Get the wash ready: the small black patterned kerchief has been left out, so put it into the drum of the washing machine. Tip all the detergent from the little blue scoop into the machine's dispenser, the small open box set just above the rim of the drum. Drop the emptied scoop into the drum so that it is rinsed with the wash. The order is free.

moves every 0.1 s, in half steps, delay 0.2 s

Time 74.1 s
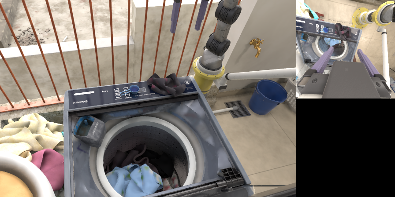C550 R541598405502600492594501534080e589563457

hold
R500510500501490503500
R501524503502476505500
R501538503505462509500
R501550503505448513500
R500558504506440516500
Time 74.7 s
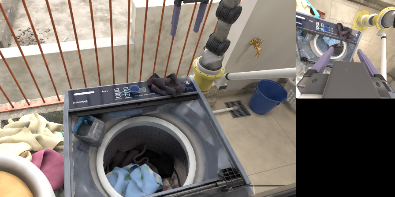C550 R541603405499600494587504549080e591562458

R500560504506440516500
R501560503507440514500
R501560503507438514500
R501560503507438514500
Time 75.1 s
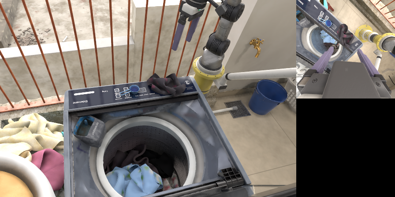C550 R541616406489599496555509583080e596562463

R501560503506440516500
R501560503506440516500
R501558503507438514500
R502558501507438514500
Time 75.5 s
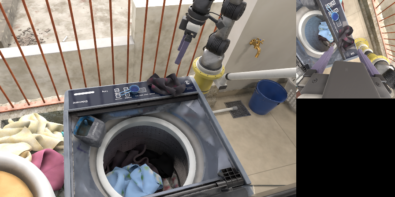C550 R541630406480598494510508599080e600562467

R502558501507440514500
R502550501505448513500
R502538501504458511500
R500524500504472506500
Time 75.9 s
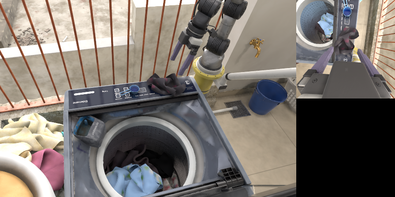C550 R542642407474596488466502594080e602562469

R500512500
hold
hold
R498502499
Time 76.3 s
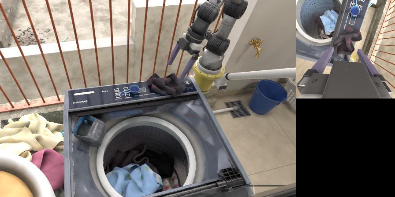C550 R542646407473595486454500589080e602562469

R495520498
R488542497
R483558494
R481564494
R484560493
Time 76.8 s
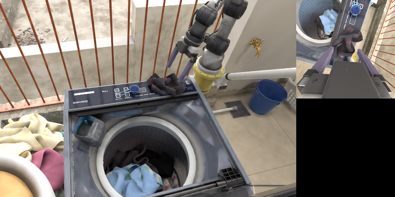C550 R540652406473595486455500589080e599563465

R485550493497502501460
R490530498497502501460
R496510500500500500460
R500502500502498501490
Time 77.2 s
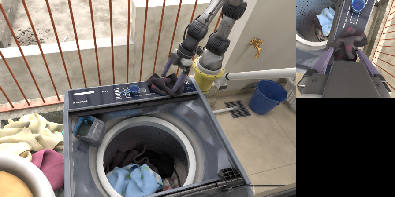C550 R537664405473595486455500589068e593565459

R500502500500500500490
R500502500500500500490
R500502500500500500490
R500502500500500500490
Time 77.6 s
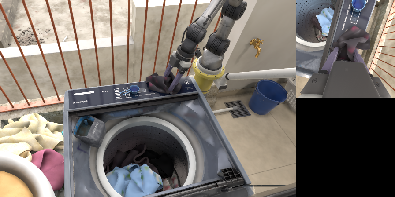C550 R536665405472595486455500589043e593565459

R500498500500500500490
R500480500500500500490
R500460500500500500490
R498438495500500500491
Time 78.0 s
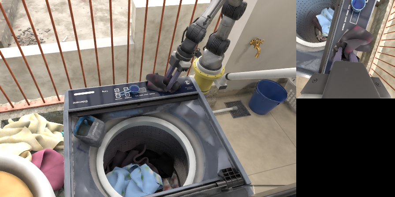C550 R536664405473595486455500589018e594564460

R498424490500500500494
R496420485500500500495
R492424479
R493438477
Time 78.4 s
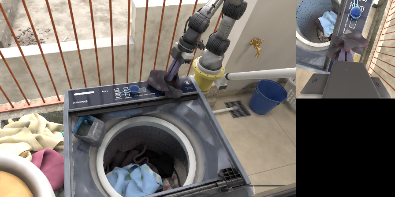C550 R536650403472595486455500589003e597563464

R494456480
R497478488500500500490
hold
hold
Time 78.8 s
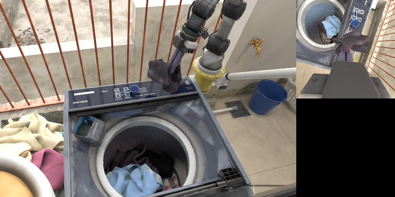C550 R534638399472595486455500589003e597562463

R500500500
hold
hold
hold
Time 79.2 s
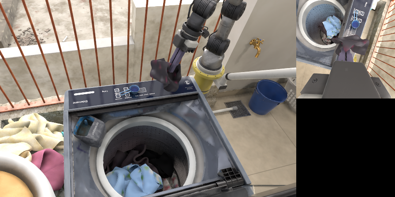C550 R535638399472595486455500589003e597562463

hold
hold
hold
R491500476500496500500
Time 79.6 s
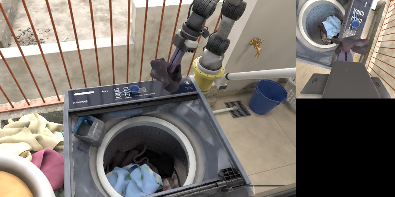C550 R535638399472595486455500589003e597562463

R484500449500494500500
R478502427500492500500
R474502412499488502500
R472506406497486501500
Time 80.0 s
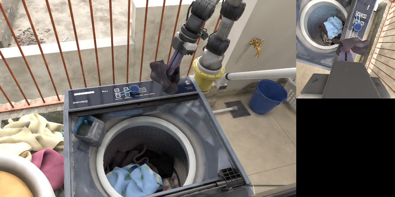C550 R532638391473595486452500588003e591564455

R471508404497488501500
R471516404497488503500
R472526406497486503500
R474540412497486501500
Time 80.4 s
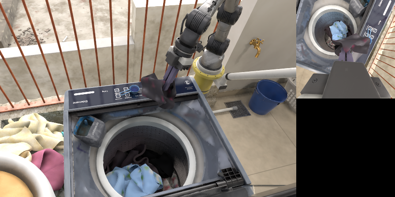C550 R526639370474595483445500583003e582570439

R474554421499488502500
R480570432497488501500
R484580442497486501500
R487588455497486503500
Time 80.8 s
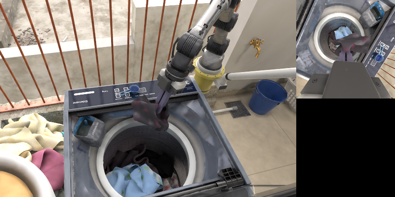C550 R520649351475595479437500577003e574579424

R491594467497488503500
R494598480499488502500
R497598488499488502500
R498598490497488501500
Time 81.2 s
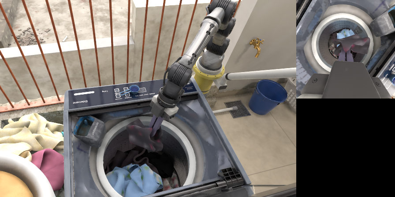C550 R518669342476594475430500571003e569588416

R498600490498488499500
R498600490499486502500
R498600490499486502500
R500598491499488502500
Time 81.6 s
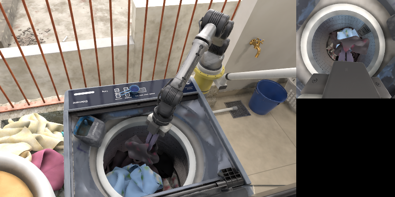C550 R517692340478594473423501564003e564598410

R498594490497488501540
R500580491497490501540
R500560496500492500540
R499530497500496500538
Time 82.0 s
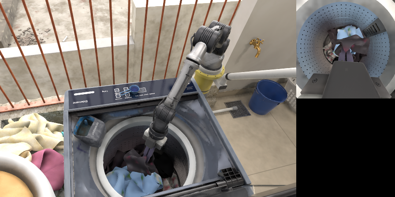C550 R517713338480593470417500556014e560610404

R498508499
hold
hold
hold
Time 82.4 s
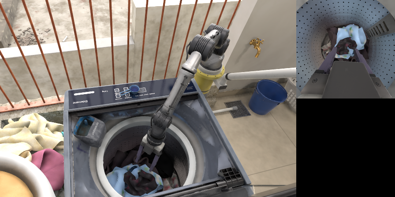C550 R517719337480593469416500554060e559612403

hold
hold
hold
hold
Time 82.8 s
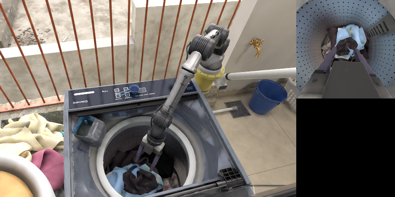C550 R517719337480593469416500554060e559612403

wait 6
R499476502499502502500
R498446505496506505500
R496420509495510506500
R495408511496512505500
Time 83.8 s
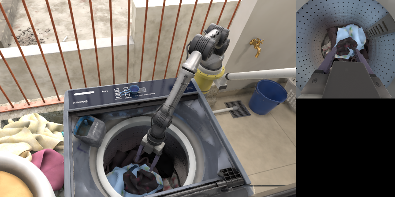C550 R517715338479593469417500556060e561608405

R494400513493512506500
R494398513493512506500
R493396515495512506500
R493396516495512506500
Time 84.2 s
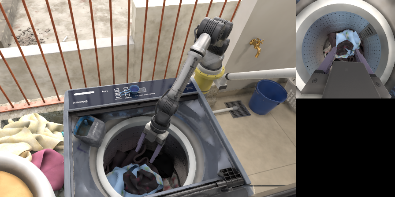C550 R516694340472590466422499563060e566594413

R491400525495512506500
R488406536495512506476
R484414550495512506500
R480422563495514506500
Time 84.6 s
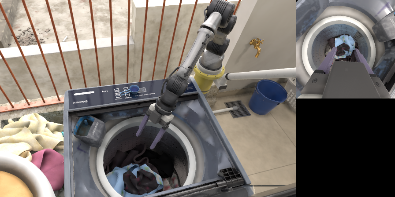C550 R514672345464587465428498570060e572583423

R477438575493514506500
R474454587492512507500
R474470593494512508500
R474482598495512506500
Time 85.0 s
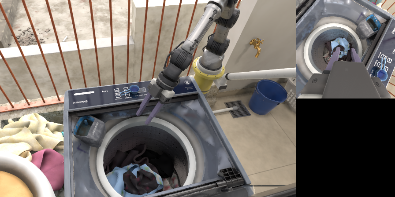C550 R509656360457583465436499576036e577573437

R473494600495512506500e516474553
R475498596495512506500
R478502578496510505500
R484500556497508503500
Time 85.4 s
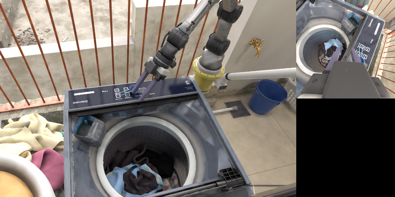C550 R503653382449579465443500582036e581568450

R492500532499506502500
R496500514
hold
R499500502
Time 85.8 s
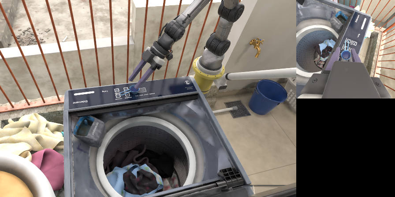C550 R500653392446577466447500585036e583567454

hold
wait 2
R490512493
R480526487
R474536484500498500500
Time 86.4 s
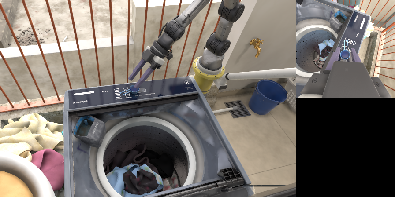C550 R499654392446577466447500585036e582568453

R472540483
R474536484
R479528488
R487516494
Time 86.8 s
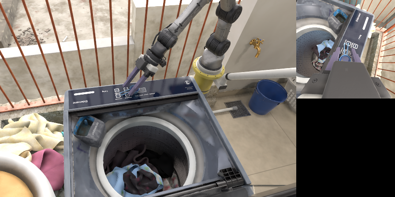C550 R494662388446577466446500584036e574572447

R495508498
hold
hold
hold
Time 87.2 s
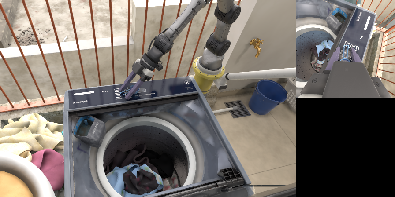C550 R492664387446577466446500584036e572573446

R500500500500500500464
hold
hold
hold
hold
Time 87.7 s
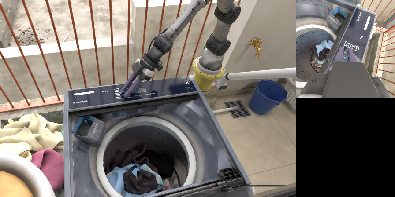C550 R492664387446577466446500584015e572573446

hold
R500494500
R501484498
R501478498
R500478500
R500484500
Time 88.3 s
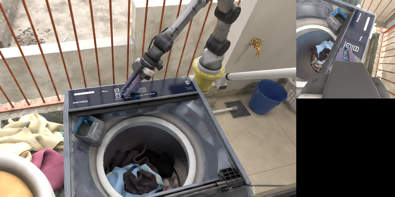C550 R492662387446577466446500584015e573572446

R500492500
hold
hold
hold
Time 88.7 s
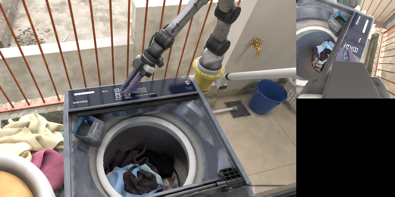C550 R492659387446577466446500584015e574571447

R490500493
R478500486
R469502477
R459502469
R454502466
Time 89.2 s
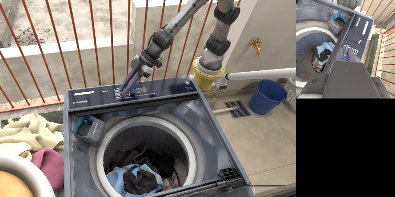C550 R489659385446577466446500584015e570573444

R450500465
R451500463
R449500462
R449500462
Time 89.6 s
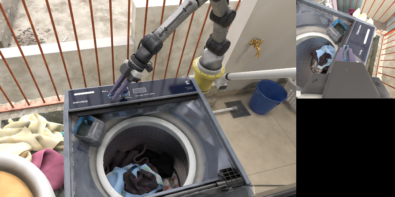C550 R479659377446577466446500584015e562578438

R451500463
R451500463
R449500462
R451502463
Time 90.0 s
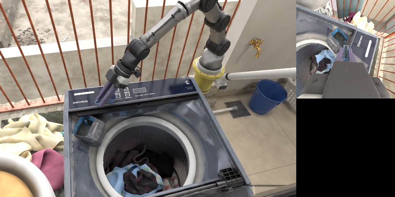C550 R468659369446577466446500584015e554586432

R451500463
R449500462
R451504463
R454508466
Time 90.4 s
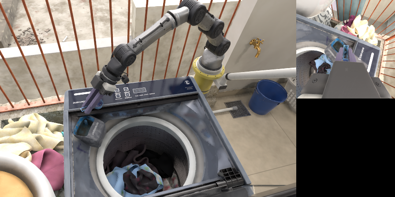C550 R457659360446577466446500584015e545597425

R457512468
R465514476505498504500
R476512485509498509500
R488504492514500513500
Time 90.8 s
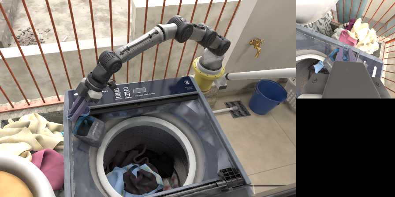C550 R447662353446577466446499584015e537613418

R496498498519500515500
R497494501524498520500
R499494502528498521500
R499496502528498521500
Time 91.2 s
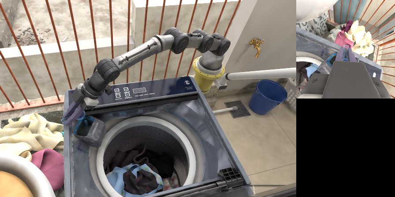C550 R444662352439575475446483583015e539616414

R499496502528498521500
R497496501530498522500
R499494497530498522500
R501496498530498522500
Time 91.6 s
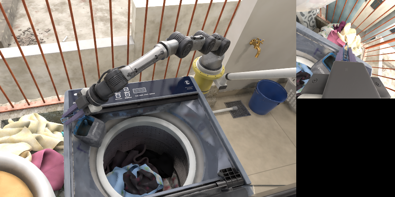C550 R444661352427568489449458575015e542618409

R501496498530498522500
R503498499530498522500
R503498497528498521500
R502498496528498521500
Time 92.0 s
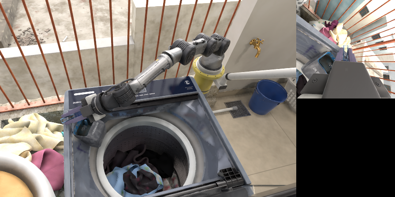C550 R444660351417555502458434562015e545622404

R502498496530498522500
R502498496530498522500
R504498495530498522500
R504496495528498521500
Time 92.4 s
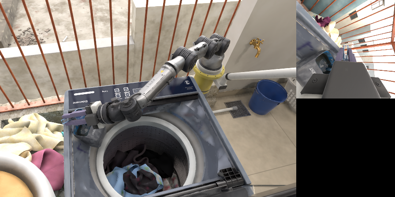C550 R445660351409539511469416545015e548628400

R502496495528498521500
R502494495530498522500
R504492495529498524500
R505488494529498524500
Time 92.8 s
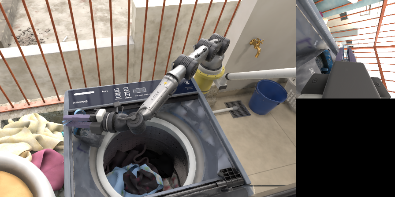C550 R445659350403521516484404524015e549635397

R505486494530498522500
R505482494528498521500
R504478495528498521500
R504480495527498519500
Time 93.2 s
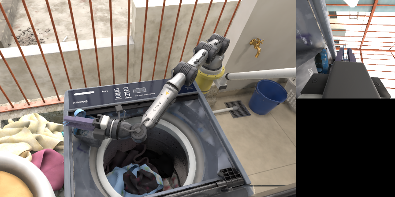C550 R446656349401500517500400502015e550640396

R502484495521498516500
R502488496516498514500
R503490499511498509500
R500494500506500505500
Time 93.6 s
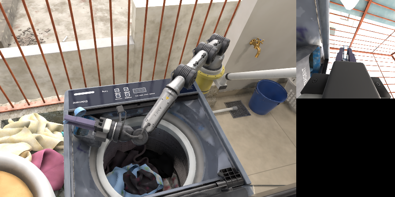C550 R447652347402484513514402485015e549642396

R500498500502500501500
hold
hold
hold
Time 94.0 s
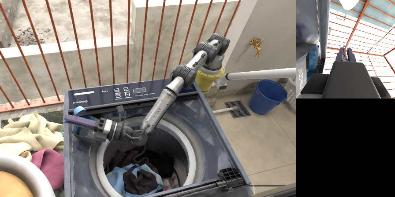C550 R448651347403480512517403481015e549642396

hold
hold
hold
hold
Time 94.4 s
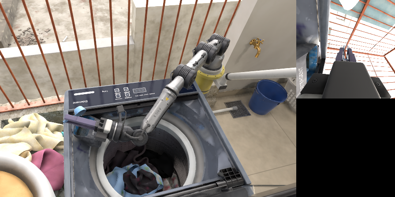C550 R448651347403480512517403481015e549642396

hold
hold
hold
hold
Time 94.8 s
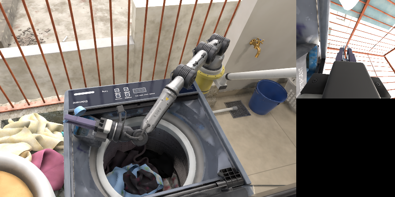C550 R448651347403480512517403481015e549642396

hold
hold
R521502496500498491500
R544504494499496482500
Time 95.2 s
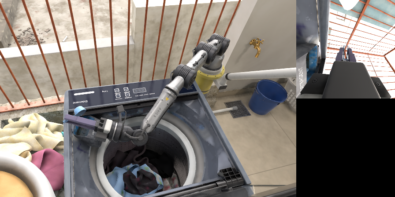C550 R448651347403480512517403481015e549642396

R568504491497496472500
R583510491498496466500
R591508488497494463500
R593510489497494463500
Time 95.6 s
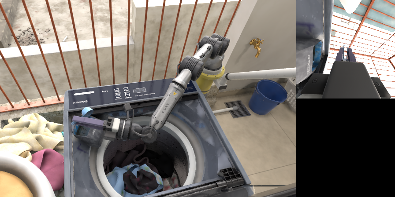C550 R459652346401495509503402482015e558623397

R593512489497494463500
R593518489497494463500
R591528488497494463500
R589540487497494463500
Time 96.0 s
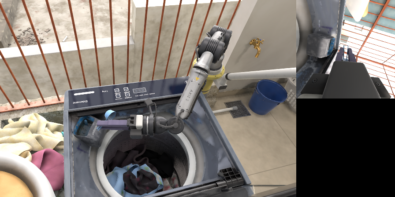C550 R480654343403522504477404484015e570606400

R579554489497494463500
R570568490497492463500
R559580491497492463500
R549588493497494463500
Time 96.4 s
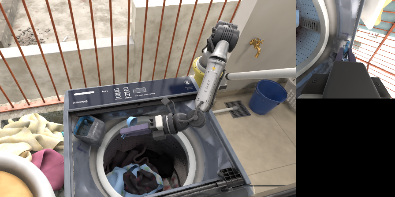C550 R498665341412548498453413484015e577600402

R535594496497494463500
R526596496497492463500
R523598497497492463500
R523598497496492465500
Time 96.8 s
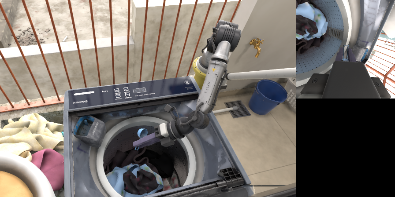C550 R508684340429570493432429483015e575602401

R521596496496494465500
R521590498498494466540
R517576497498494471540
R514556498496494479540
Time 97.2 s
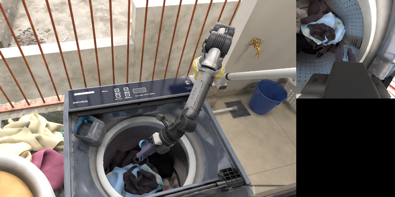C550 R513706339451586488416449481015e568609399

R507530499497496488528
hold
R500500500
hold
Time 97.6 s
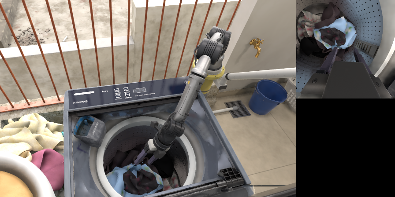C550 R515716339463592485411461478060e565613398

hold
hold
hold
hold
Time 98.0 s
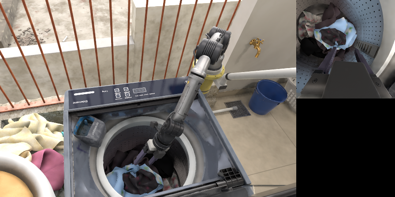C550 R516716339463592485411461478060e565613398

R502474505500500500520
R505446509
R507420510
R510408513
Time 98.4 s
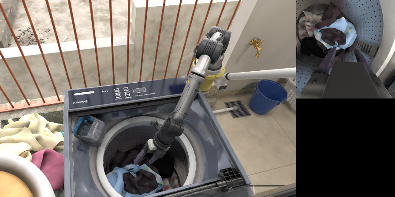C550 R516712339463592484411460478074e566608400

R511400516
R511398516
R511396516
R511398516
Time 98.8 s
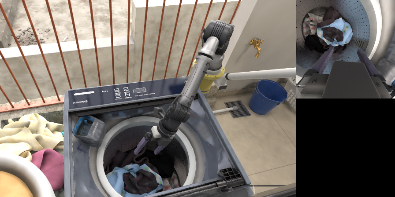C550 R518691342463592484411460478080e571594409

R509396515
R509398515
R509398515
R510402513
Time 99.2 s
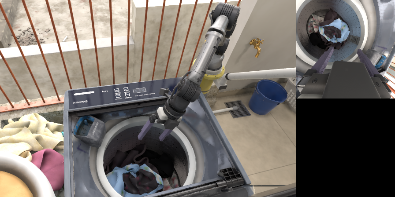C550 R520668346463592484411460478080e575584417

R508418512
R507438510
R504466506
hold
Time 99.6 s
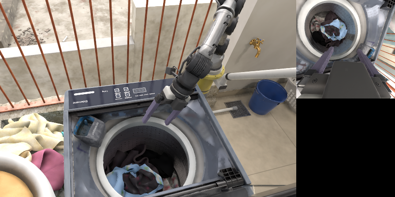C550 R522649349463592484411461478080e578578423

hold
hold
hold
hold
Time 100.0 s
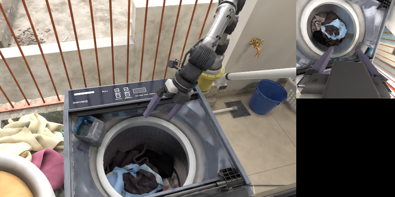C550 R522646349463592485411461478080e578578423

hold
hold
hold
hold
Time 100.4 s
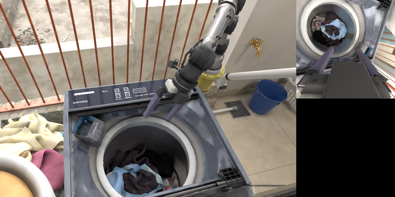C550 R522646349463592485411461478080e578578423

hold
hold
hold
hold
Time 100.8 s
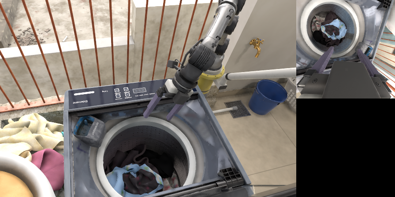C550 R522646349463592485411461478080e578578423

hold
hold
hold
hold
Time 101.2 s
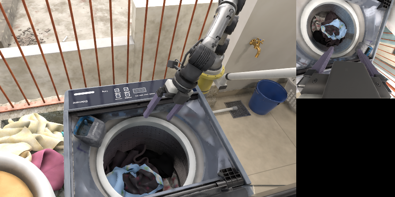C550 R522646349463592485411461478080e578578423

hold
hold
hold
hold
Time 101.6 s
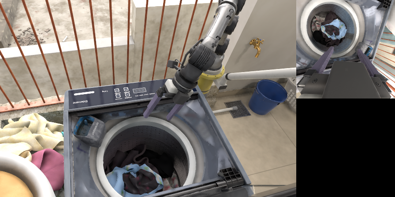C550 R522646349463592485411461478080e578578423

done
